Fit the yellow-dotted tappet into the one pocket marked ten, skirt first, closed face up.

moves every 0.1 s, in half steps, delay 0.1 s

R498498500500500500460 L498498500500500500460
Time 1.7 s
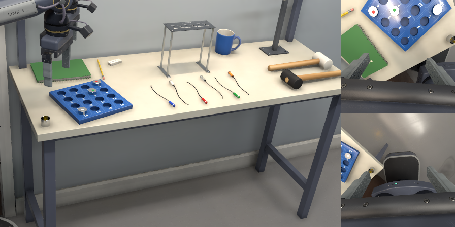C532 R437686578500600500476500403110e368644547 L429708676500600500476500403110e351640675

R495498503500500500460 L498500498500498502460
R492500511500500500460 L497504495497494504460
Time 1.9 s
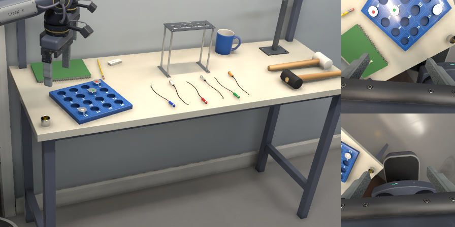C532 R437686578500600500476500403110e368644547 L429708676500600500476500403108e352640675

R487500522500500500460 L497508492497488508460
R483498536500500500465 L498512488494482513470
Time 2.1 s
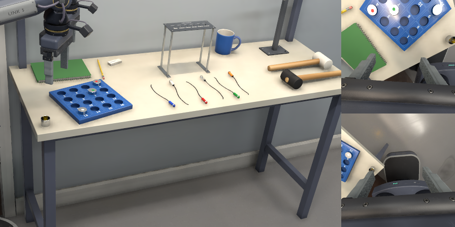C532 R437686580500600500476500403086e368644547 L429708675498600499479498402079e352640675

R479500548 L498518484494476517500
R477504551500502498500 L501522482494476517500
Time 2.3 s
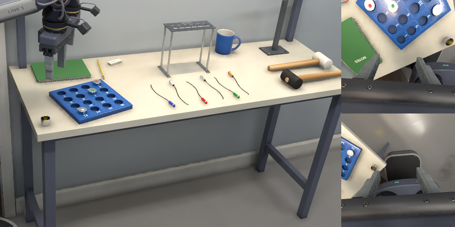C532 R435686585500600500476500403064e367644549 L429710674492600496487495401066e356640675

R475518551 L499524480491476519500
R474538553 L499526478491474519500
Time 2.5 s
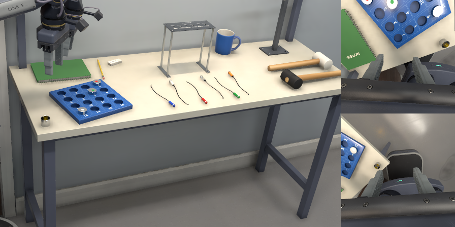C532 R432687591500600500475500403058e367643551 L430713672486599492497492400056e360640675

R474558553 L501526478493474519500
R475572551500502500500 L501524480494476517500
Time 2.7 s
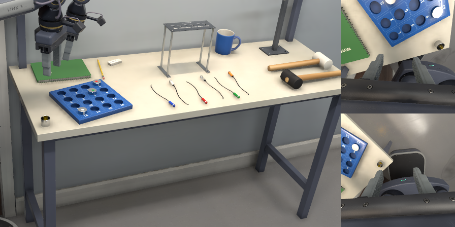C532 R430692597500600500475500403058e366643552 L430716670479597488508489401056e365641675

R474580553 L501524480492476517500
R474586555 L501524478492474517500
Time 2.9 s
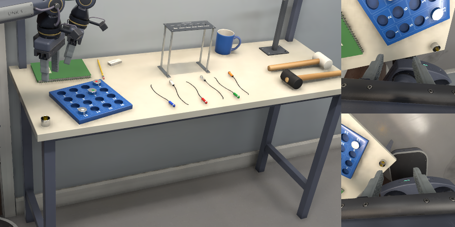C532 R428701603500600499474499403058e365643554 L430719667474595483518487402056e369641675

R477584551 L501524478492474517500
R477584551502502500500 L501524478491476519500
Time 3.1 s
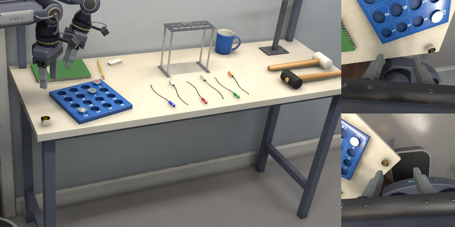C532 R425710609500600499474499403058e366643557 L431722665469592477528486405056e373642675

R477584551 L501524478493476519500
R479582546 L501522480494476517500
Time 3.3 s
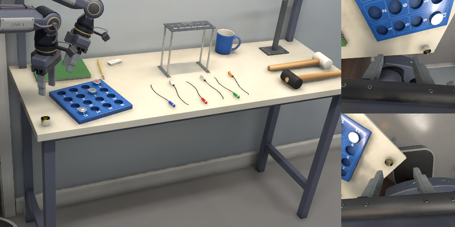C532 R423720615500600500473499404058e368644560 L431725663465589471538485409056e377643676

R481580536 L501518480492476517500
R486574526 L503516482492476515500
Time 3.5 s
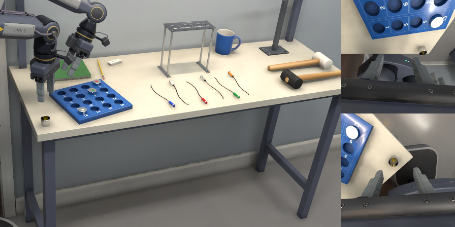C532 R421729620500600500473500404058e369646564 L431727661462586465547486413056e381645676

R492560515 L500512486494480513500
R495540505500502498500 L499508490497486510500
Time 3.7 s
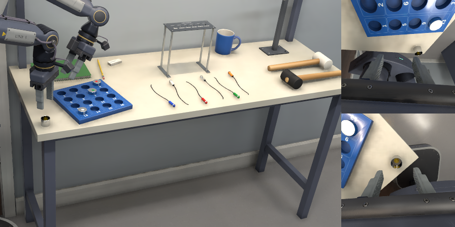C532 R420738622500600500473500404058e371648568 L432729659460582459556486418056e384646676

R496520499 L499502492497492506500
hold
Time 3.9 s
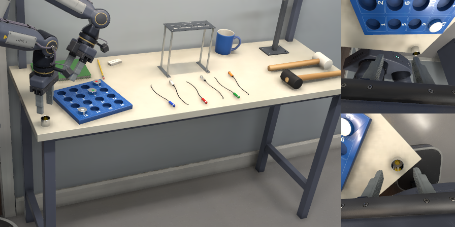C532 R420741623500600499472500404058e372649569 L432730658459580457560488421056e386647676

R498500498
hold
hold
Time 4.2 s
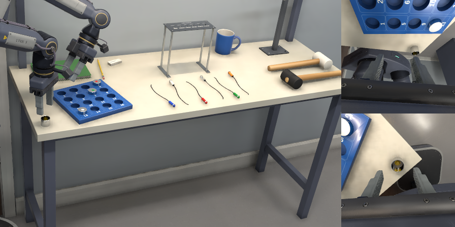C532 R420742623501600500472500404058e373649570 L432730658459580456560488421056e386647676

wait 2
R496496497 L496498497
hold
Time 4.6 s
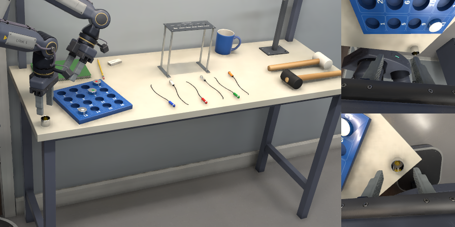C532 R420742623500600500472500404058e373649570 L432730658459580456560487421056e386647676

L496498497
hold
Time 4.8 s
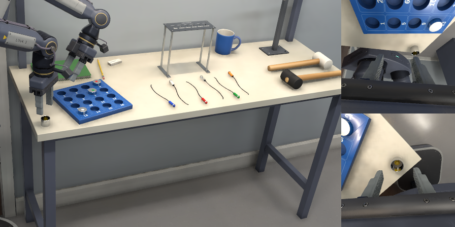C532 R419742623501600500472500404058e372649569 L432730658459580456560487421056e386647676

hold
R498508500
R498520500
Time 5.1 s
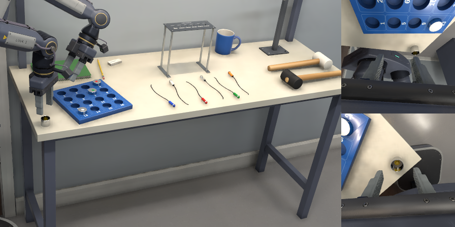C532 R419742623501600500472500404058e372649569 L432730658459580456560487421056e386647676

R500530500502500500500
R502534500
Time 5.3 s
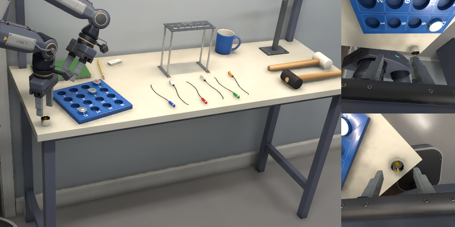C532 R419744623500600500472500404058e373650570 L432730658459580456560487421056e386647676

R500536500
R498534500500498500460
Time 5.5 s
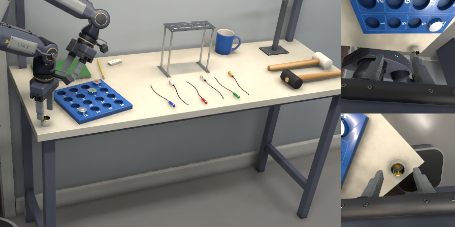C532 R420748623500600500472500404058e375651571 L432730658459580456560487421056e386647676

R498526498500498500460
R498518498500500500460
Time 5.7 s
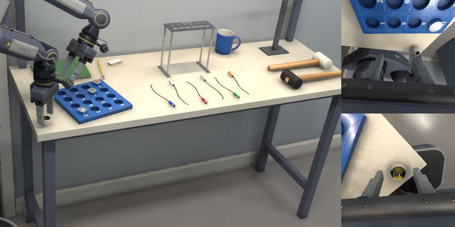C532 R420752623500600500473500404058e376652572 L432730658459580456560487421056e386647676

R498506498500502500460
R498500500500500500462
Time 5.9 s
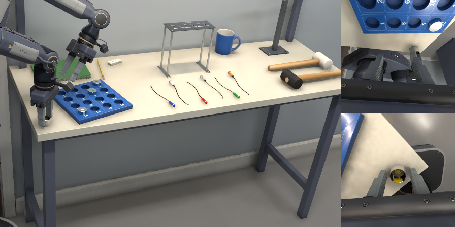C532 R420754623500600500473500404038e377653573 L432730658459580456560487421056e386647676

hold
hold
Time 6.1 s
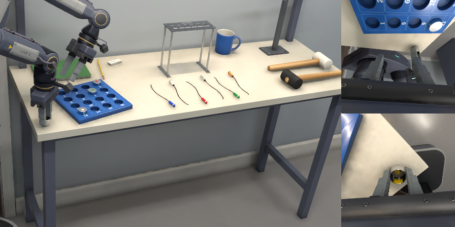C532 R420754623500600500473500404030e377653573 L432730658459580456560487421056e386647676

hold
hold
R498488498
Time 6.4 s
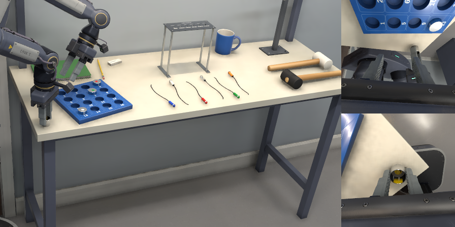C532 R420754623500600500473500404030e377653573 L432730658459580456560487421056e386647676

R498478498
R498468500506500499500
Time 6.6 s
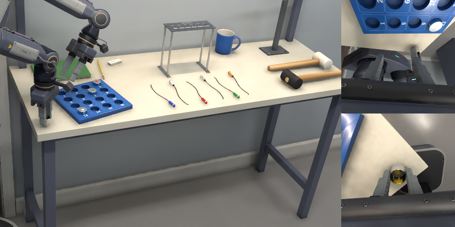C532 R420753623500600500473500404030e377653573 L432730658459580456560487421056e386647676

R498462502512502498500
R499458506519502497500
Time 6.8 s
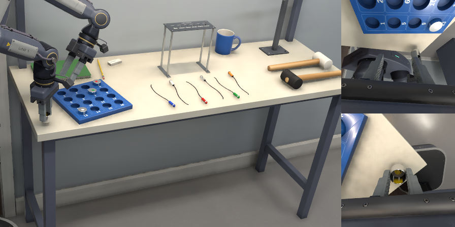C532 R420749623500600503473503404030e376651571 L432730658459580456560487421056e386647676

R501458510527502496500
R504466513533502495500
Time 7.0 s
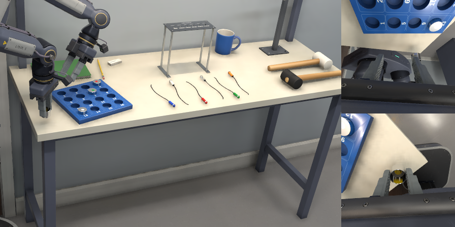C532 R420745624502599511472511405030e374649567 L432730658459580456560487421056e386647676

R506476517537502495500
R507482519539504495500
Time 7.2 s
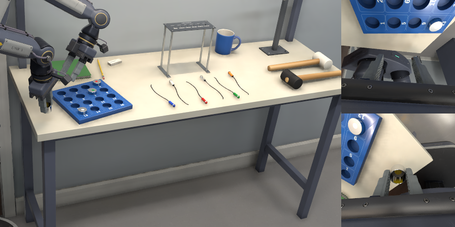C532 R421741626504597524472524407030e373647561 L431730658459580456560487421056e386647676

R507484519539504493500
R508484517537502493500
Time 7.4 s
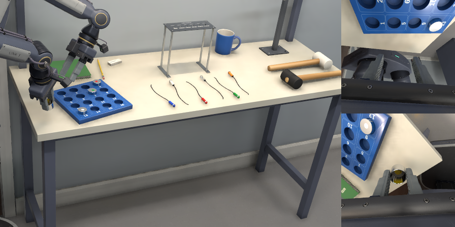C532 R422740628506592538471538412030e373647555 L432730658459580456560487421056e386647676

R508482517537502493500
R507482519539502495500 L496498497500498502500
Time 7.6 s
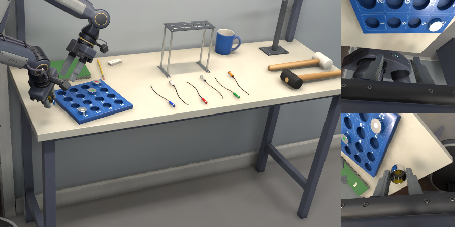C532 R423738630509586550472551419030e374647550 L432730658459580456560487421056e386647676

R507484519539502495500 L496498497499494504500
R507484519539504493500 L499496496497486510500
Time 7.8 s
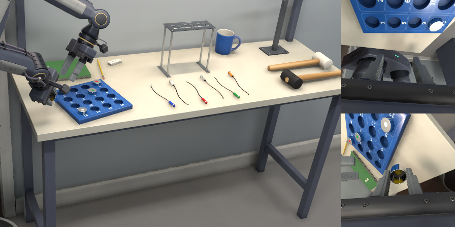C532 R424736632511577562472563427030e377649543 L431730658459579455561488422056e386647676

R508482517539504493500 L497496492494476517500
R508480517537502495500 L497498492491472521500
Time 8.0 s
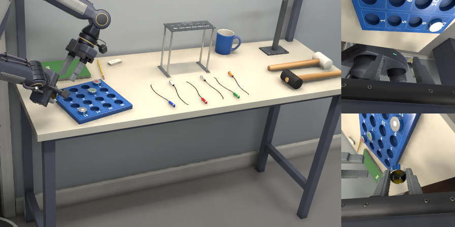C532 R425735635514567573473574438030e381653536 L431729657458577451567490427056e387647677

R508480517537502495500 L497496490491470521500
R506482515539502493500 L497496490491470521500
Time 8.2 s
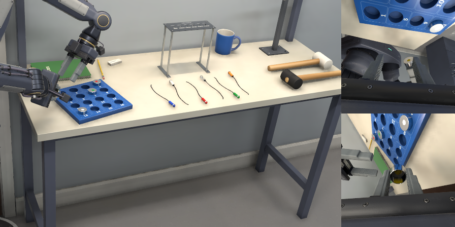C532 R426733637516556581474582449030e386660529 L431729656458571444575493435056e388648677

R506482513539502493500 L497496490491470523500
R508484513539504493500 L499496490491470523500
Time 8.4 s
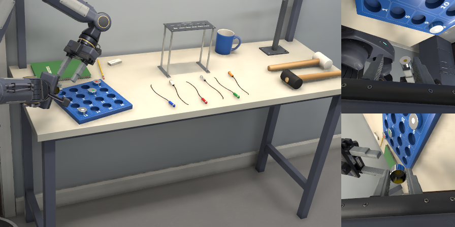C532 R427731638518543588476589461030e393670520 L431729655459566437583498444056e389649678

R506486515539504493500 L499496490491470521500
R504488513537502495500 L499496490491470521500
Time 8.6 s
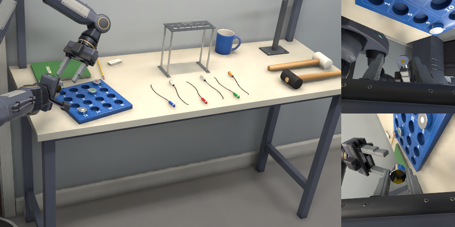C532 R428729640521529593477594475030e399684514 L432729654461560430589504454056e391650679

R505488509535502495500 L499496492491470521500
R505490507529502496500 L499496492491474519500
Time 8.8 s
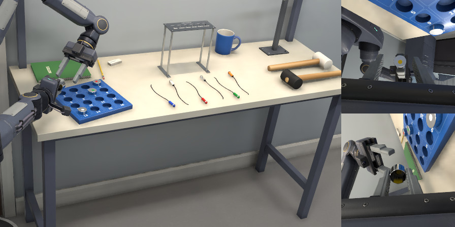C532 R429728641522516596479597488030e403701509 L432728653465555424593510465056e391650679

R501492504521502497500 L499496494492478517500
R500496502512502498500 L499498496494486511500
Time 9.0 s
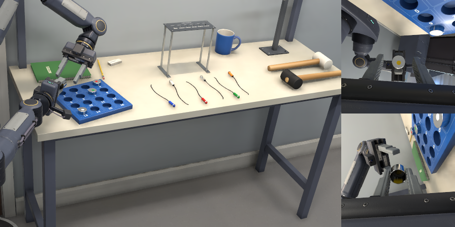C532 R430727642523506597480598498030e404716508 L432728652469550419595515473056e391651680

R498498500506500499500
L498498498500498500500
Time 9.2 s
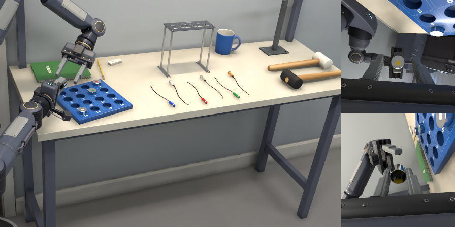C532 R430727642524502597481598502030e404723508 L432728652471547417595519477056e392651680

hold
hold
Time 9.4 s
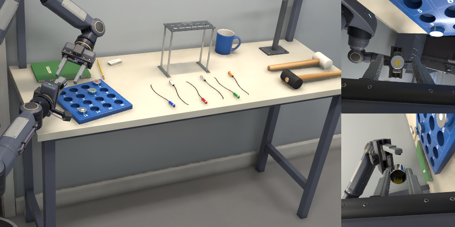C532 R430727642523502597481598502030e404724508 L432728652471547417596519477056e392651680

L497498492
L496498485502502500500
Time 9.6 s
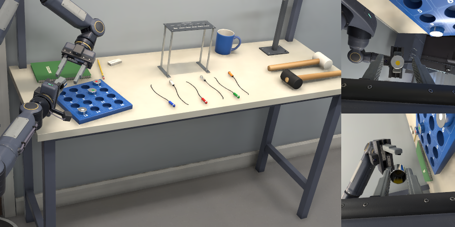C532 R430727642523502597481598502030e404724508 L432728652471547417596519478056e391651680

L493498479
L491498475500502500500
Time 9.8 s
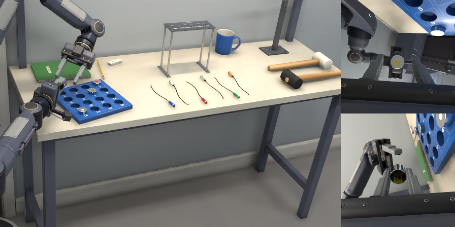C532 R430727642523502597481598502030e404724508 L432728650470548417595519477056e391651680

L494498473
L493498475500500498460
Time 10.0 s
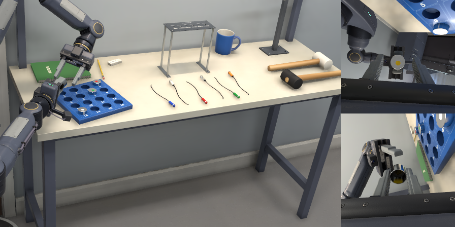C532 R430727642523502597481598502030e404724508 L431728647470548417595519476056e391650679

L493498481500500498460
L494498487500500500460
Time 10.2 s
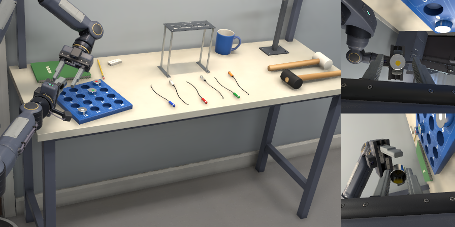C532 R430727642523502597481598502030e404724508 L430728645470548417595518476056e390650679

hold
L498498498500500500460
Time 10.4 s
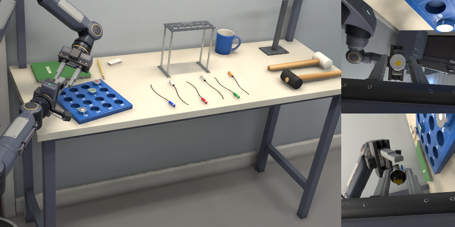C532 R430727642523502597481598502030e404724508 L430728644470548417595519476035e389649678

L498498498500500500469
hold
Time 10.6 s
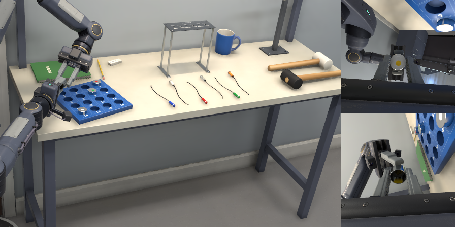C532 R430727642523502597481598502030e404724508 L430728644470548417595519476030e389649678

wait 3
R496500499500500498528
hold
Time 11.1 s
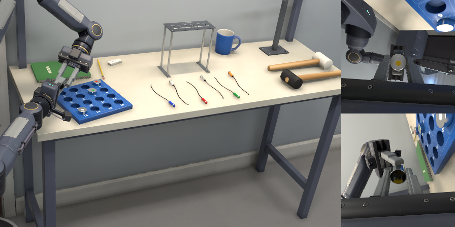C532 R430727642523502597481598502030e404724508 L430728644470548417595519476030e389649678

hold
hold
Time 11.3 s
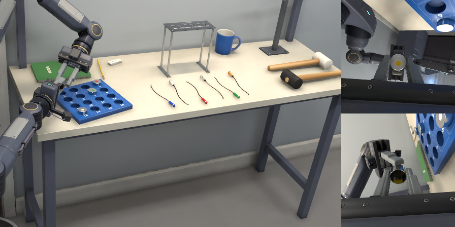C532 R430727642523502597481598503030e404724508 L430728644470548417595518476030e389649678

R498498500
R498498500500500500500 L498498500
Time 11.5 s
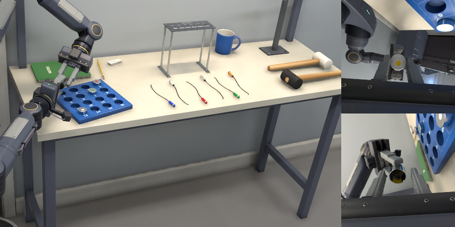C532 R430727642523502597482598502055e404725508 L430728644470548417595519476030e389649678

hold
hold
R497498492 L498498502
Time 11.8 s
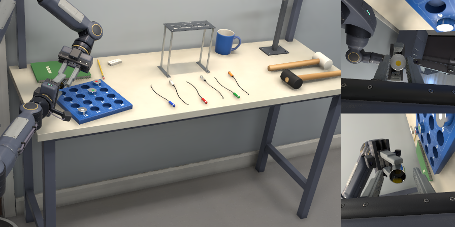C532 R430727642523502597481598502058e404724508 L430728644470548417595519476030e389649678

R495498481 L499498504
R490496468 L501500506502500498500
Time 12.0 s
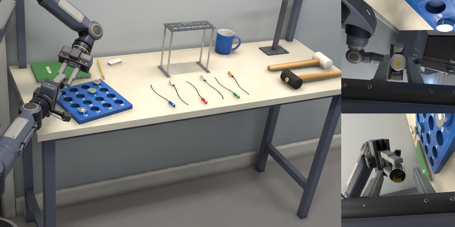C532 R430727641523502597481598502058e404724507 L430728644470548417595519476030e389649678

R488492458 L501500510508500497500
R487488450 L502500512515500496500
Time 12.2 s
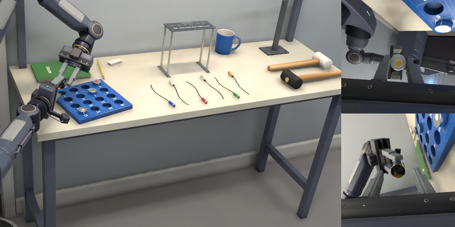C532 R429727638523502597481598502058e402724505 L431728645470549418595519476030e390649679

R485486449 L506502513523498495500
R488484456 L510506514531498494500
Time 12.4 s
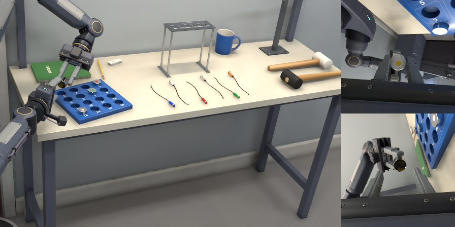C532 R427725632523502597481598502058e399723499 L431729647471555421596519478030e388648678

R489486464 L510506512535498493500
R493490475 L513506508537498493500
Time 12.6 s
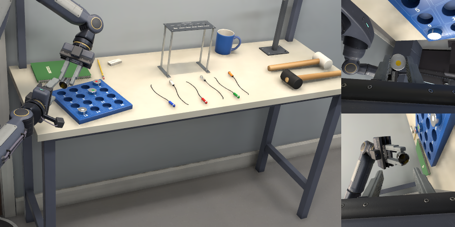C532 R426724627523502597481598502058e396721495 L433729648473565429596519481030e386647677

L515506508538498491500
L517506508538500491500
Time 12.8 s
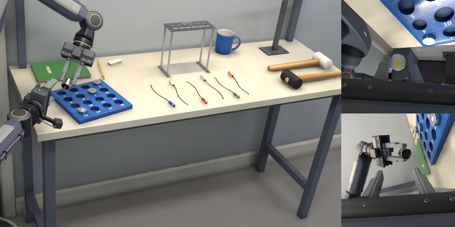C532 R426723625523502597481598502058e393720492 L434730649476575439597519485030e383645676

L517506508537500493500
L517508508537498493500
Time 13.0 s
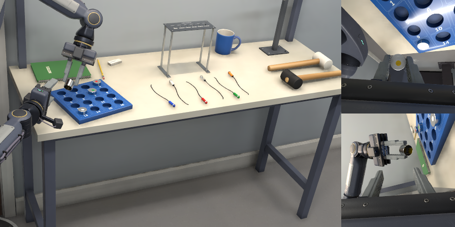C532 R426723625523502597481598502058e393720492 L436731650478584450598518487030e381644674

L517510508538498491500
L517510510540498491500
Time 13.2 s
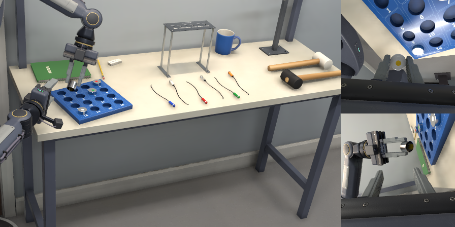C532 R426723625523502597481598502058e393720492 L438732651481590462598517490030e380643673

L515512510538498491500
L515512508538500491500
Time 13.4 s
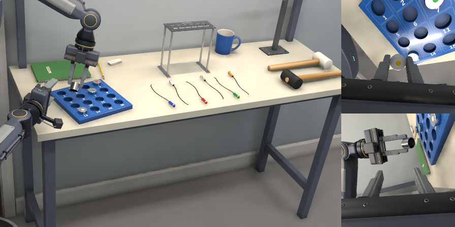C532 R426723625523502597481598502058e393720492 L441734652484596476599515493030e380643672

L517512508537500493500
L519510511537498493500
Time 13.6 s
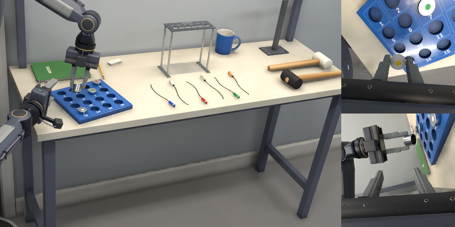C532 R426723625523502597481598502058e393720492 L443735653487599490599512495030e380643671

L517510510537498493500
R496498499 L515510510538498491500
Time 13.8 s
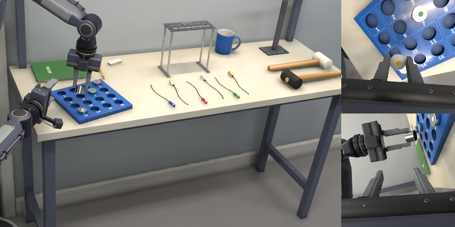C532 R426723625523502597481598502058e393720492 L445736654490599503599511498030e382643669

L517508510538498491500
L515506510538500491500
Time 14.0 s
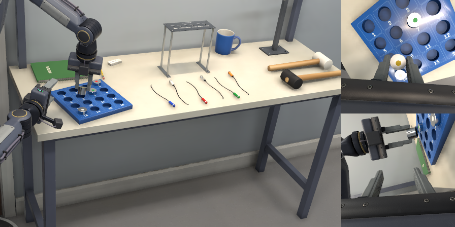C532 R426723625523502597481598502058e393720492 L447738656493598518600507500030e384643666

L513506510537500493500
L511508508535498493500
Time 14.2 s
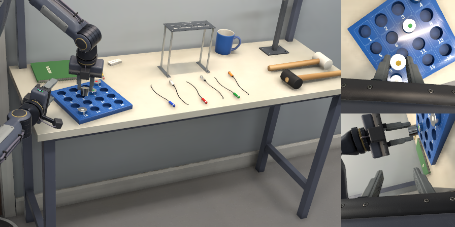C532 R426723625523502597481598502058e393720492 L449739657496595531600504501030e387643663

L507510507529498494500
L503514505521500495500
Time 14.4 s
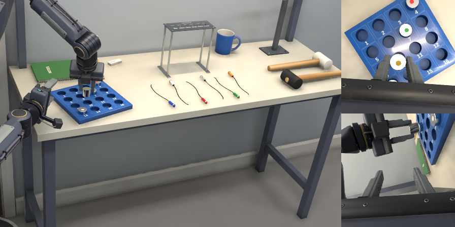C532 R426723625523502597481598502058e393720492 L450740658498590543600501502030e390644659

L501516504512500498500
L500518502
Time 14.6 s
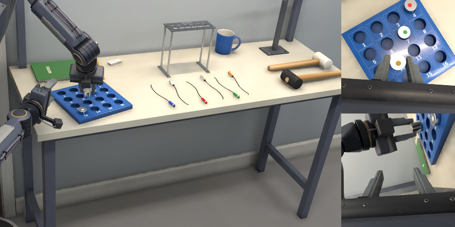C532 R426723625523502597481598502058e393720492 L450742658499587549600500502030e392644656

L498518500
L496514499
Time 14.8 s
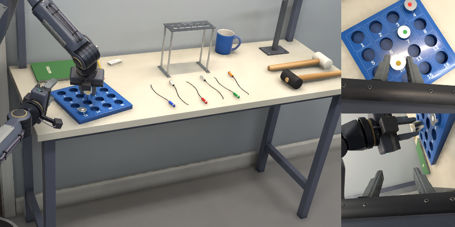C532 R426723625523502597481598502058e393720492 L451744658499586550600500502030e394645654

L498506500
hold
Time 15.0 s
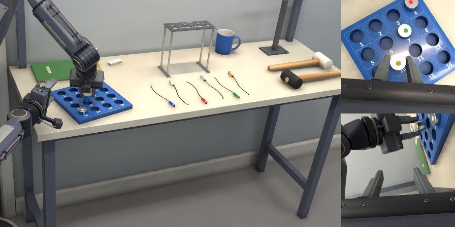C532 R426723625523502597481598502058e393720492 L450745658499586550600500502030e395645654

L498500500
hold
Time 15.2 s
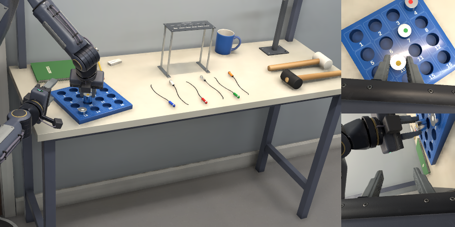C532 R426723625523502597481598502058e393720492 L451745658499587550600500502030e395646654

L498498500
hold
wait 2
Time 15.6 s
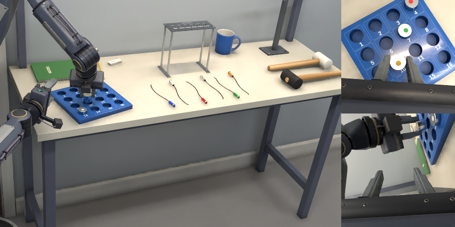C532 R426723625523502597481598502058e393720492 L450745658499587550600500502030e395646654

R498500502
hold
hold
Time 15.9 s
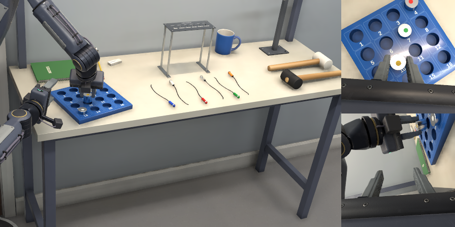C532 R426723625523502597481598502058e393720492 L450745658499587550600500502030e395646654

hold
L498500502
L498504502
L498506502
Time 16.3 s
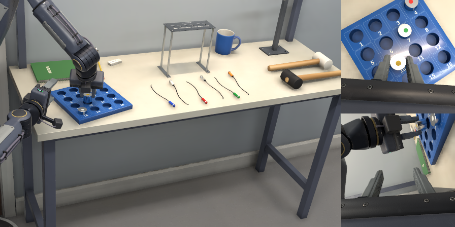C532 R426723625523502597481598502058e393720493 L450745658499587550600500502030e395646654

L498508502
L498508500
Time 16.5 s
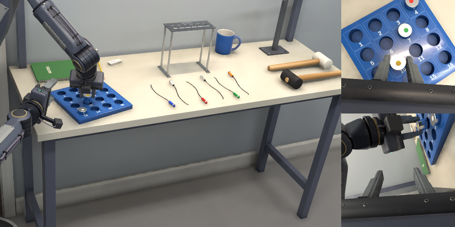C532 R426723625523502597481598502058e393720492 L450746658499587550600500502030e395646654

L498510500
L498510500
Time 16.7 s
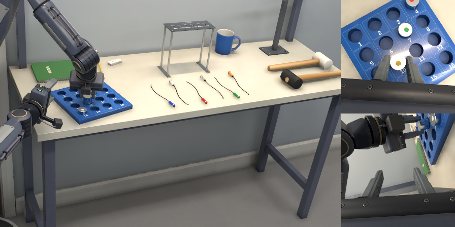C532 R426723625523502597481598502058e393720492 L450747658499587550600500502030e396646653

L498498500
hold
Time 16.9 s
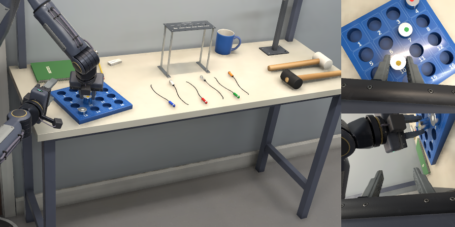C532 R425723625523502597481598502058e393720493 L450748659499586550600500502030e396646653

hold
hold
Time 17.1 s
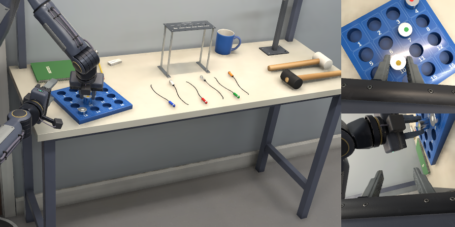C532 R426723625523502597481598502058e393720492 L450748658499587550600500502030e396646653

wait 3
L498496500
L498494502
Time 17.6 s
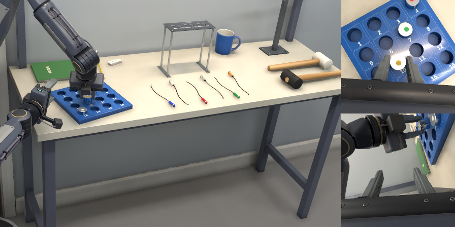C532 R426723625523502597481598502058e393720492 L450747658499587550600500502030e396646653

L500492502
L500494502
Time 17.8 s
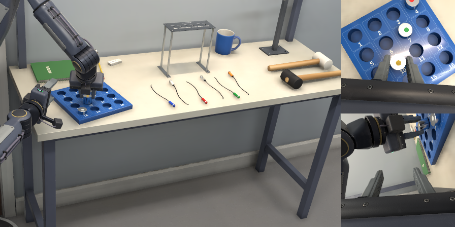C532 R426723625523502597481598502058e393720492 L450747659499587550600500502030e396646654

L498502502
L498506502
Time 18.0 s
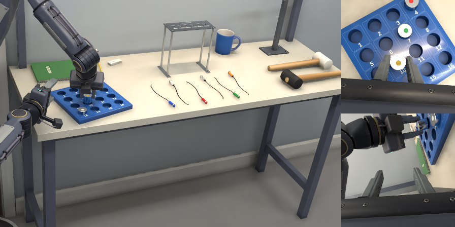C532 R426723625523502597481598502058e393720492 L450747659499587550600500502030e396646654

L498508500
L498508500
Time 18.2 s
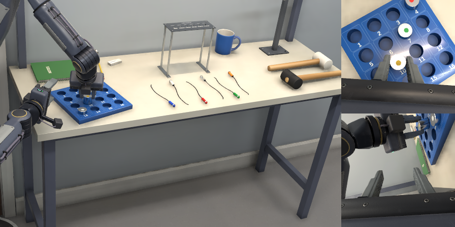C532 R426723625523502597481598502058e393720492 L450748659499587550600500502030e396646654

L498510500
L498496500
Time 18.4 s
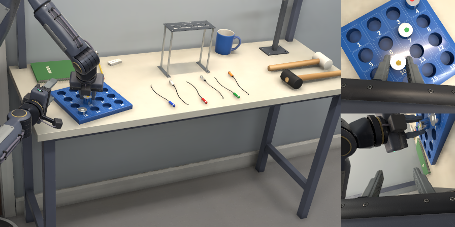C532 R426723625523502597481598502058e393720493 L450749659499587550600500502030e396646653

L498490500
hold
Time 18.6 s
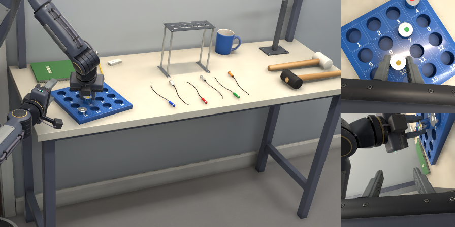C532 R426723625523502597481598502058e393720492 L450748659499587550600500502030e397646653

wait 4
L498496500
L498494500
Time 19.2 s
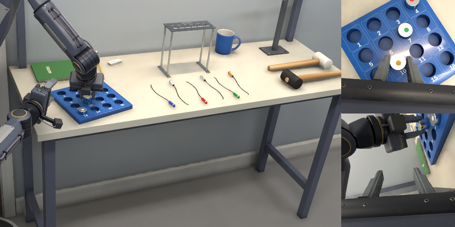C532 R426723625523502597481598502058e393720492 L450748659499587550600500502030e396646653

L498492502
L497494504
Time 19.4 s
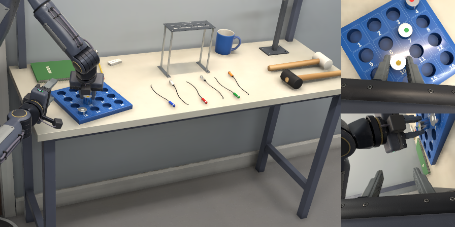C532 R426723625523502597481598502058e393720492 L450748659499587550600500502030e396646653

L497500504
L498506502
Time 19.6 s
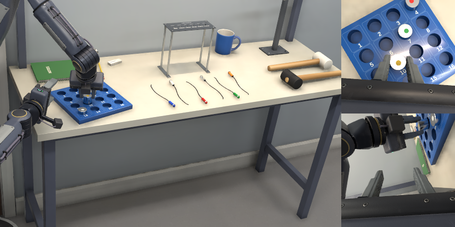C532 R426723625523502597481598502058e393720492 L450747659499587550600500502030e396646654

L498510502
L498512502
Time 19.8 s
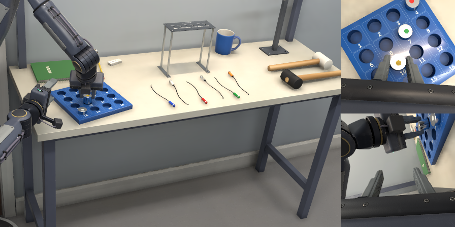C532 R426723625523502597481598502058e393720492 L450747659499587550600500502030e396646654

L498510502
L498494502
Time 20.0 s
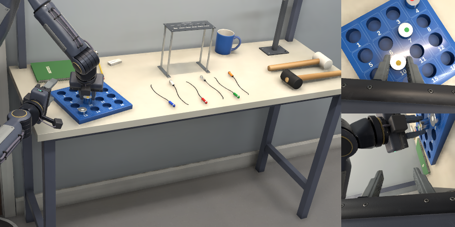C532 R426723625523502597481598502058e393720492 L450749659499587550600500502030e396646653

L498490502
hold
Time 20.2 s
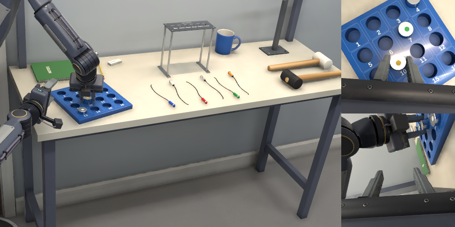C532 R426723625523502597481598502058e393720492 L450749659499587550600500502030e397646653

hold
hold
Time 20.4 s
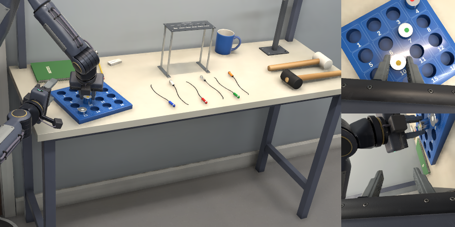C532 R426723625523502597481598502058e393720493 L450748659499587550600500502030e396646653

hold
L498498500502500500500
L498498500508500499500
L498498498510500499500
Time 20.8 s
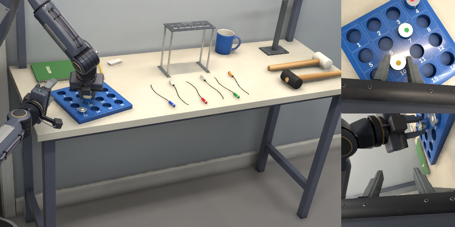C532 R426723625523502597481598502058e393720493 L450748659499586550600500502030e396646653

L498498498510500499500
L500500498508500501500
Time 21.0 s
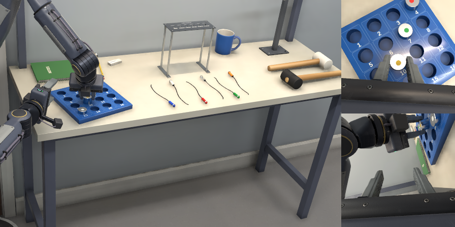C532 R426723625523502597481598502058e393720492 L450748659499584554600500502030e397647651

L500504498
L498508500
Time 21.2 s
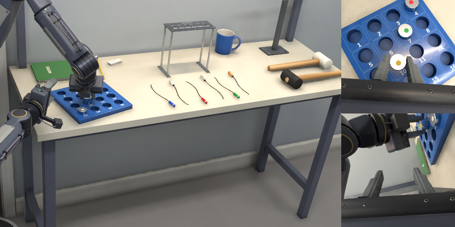C532 R426723625523502597481598502058e393720492 L450749659499582557600500502030e398647650

L498510500
L498510500
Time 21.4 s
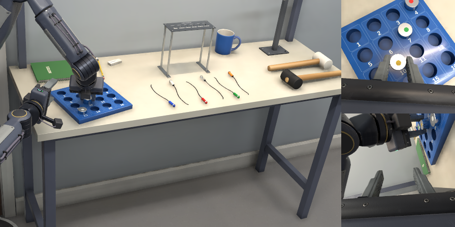C532 R426723625523502597481598502058e393720492 L450749659498582557600500502030e399648649

L498508500
L498504500
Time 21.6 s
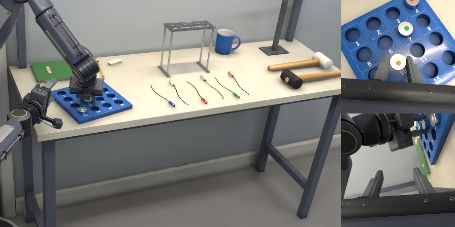C532 R426723625523502597481598502058e393720492 L450751659499582557600500502030e400648649

L498498500
hold
hold
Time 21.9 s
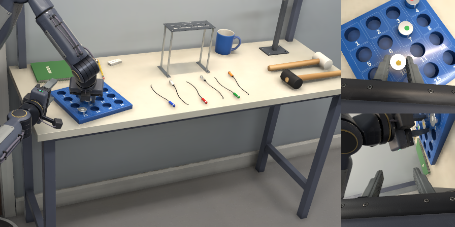C532 R426723625523502597481598502058e393720492 L450751659499582557600500502030e400648649

hold
hold
hold
L498498500500500500512
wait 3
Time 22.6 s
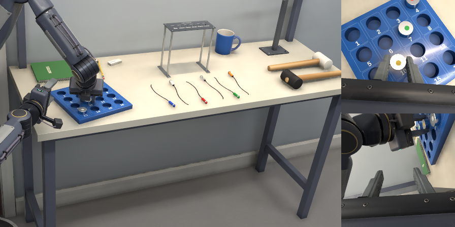C532 R426723625523502597481598502058e393720492 L450751659498582557600500502030e400648649

hold
hold
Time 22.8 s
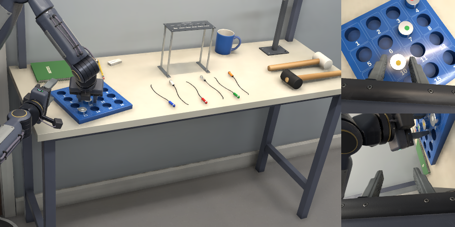C532 R426723625523502597481598502058e393720492 L450751659498582557600500502042e400648649

hold
L498488500
L498470500
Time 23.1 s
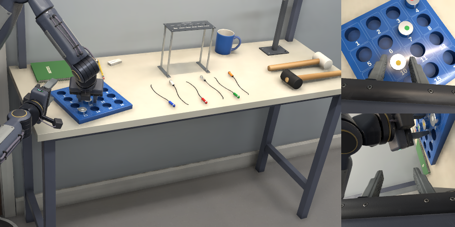C532 R426723625523502597481598502058e393720492 L450751659498582557600500502042e400648649

L498450500
L498434500
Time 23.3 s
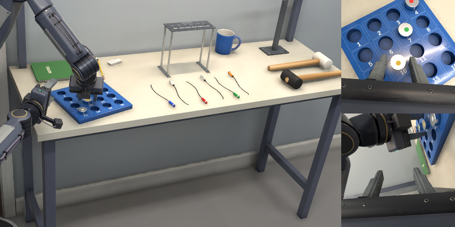C532 R426723625523502597481598502058e393720492 L450748659498582557600500502042e398647650

L500426500
L498428502
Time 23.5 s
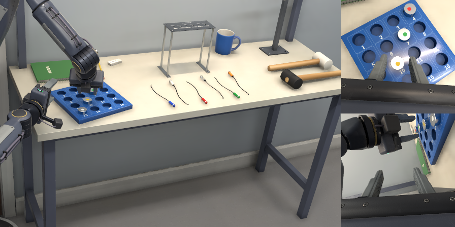C532 R426723625523502597481598502058e393720492 L450741659499582557600500502042e394645652

L498436500
L498450500
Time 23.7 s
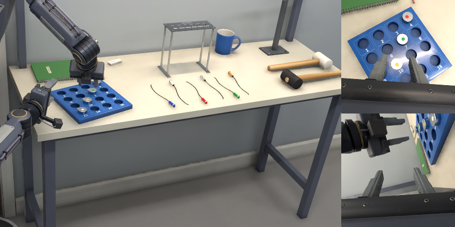C532 R426723625523502597481598502058e393720492 L450733659499582557600500502042e391643654

L498470502
hold
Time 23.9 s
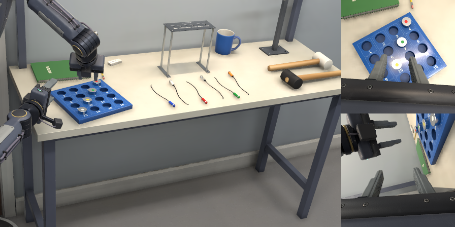C532 R426723625523502597481598502058e393720492 L450727659499582557600500502042e388642655

hold
L500498500
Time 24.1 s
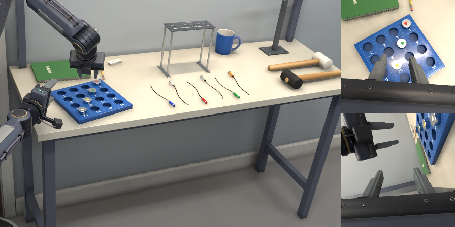C532 R426723625523502597481598502058e393720492 L450726659498582557600500502042e388642655

hold
hold
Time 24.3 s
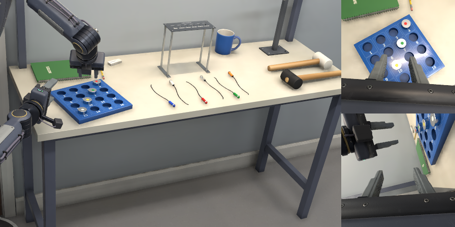C532 R426723625523502597481598502058e393720492 L451726659498582557600500502042e388642655

hold
hold
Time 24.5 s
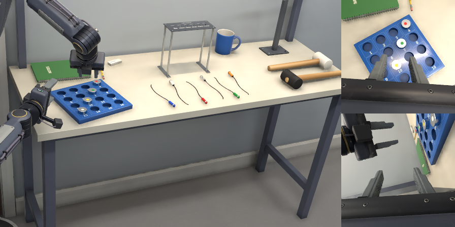C532 R426723625523502597481598502058e393720492 L451726659498582557600500502042e388642655

hold
hold
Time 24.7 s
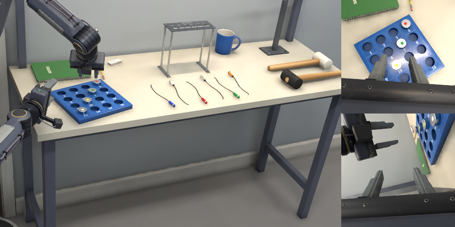C532 R426723625523502597481598502058e393720492 L451726659498582557600500502042e388642655

hold
hold
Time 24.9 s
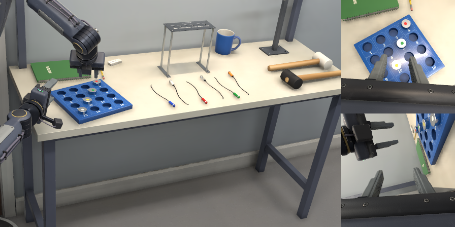C532 R426723625523502597481598502058e393720492 L451726659498582557600500502042e388642655

done
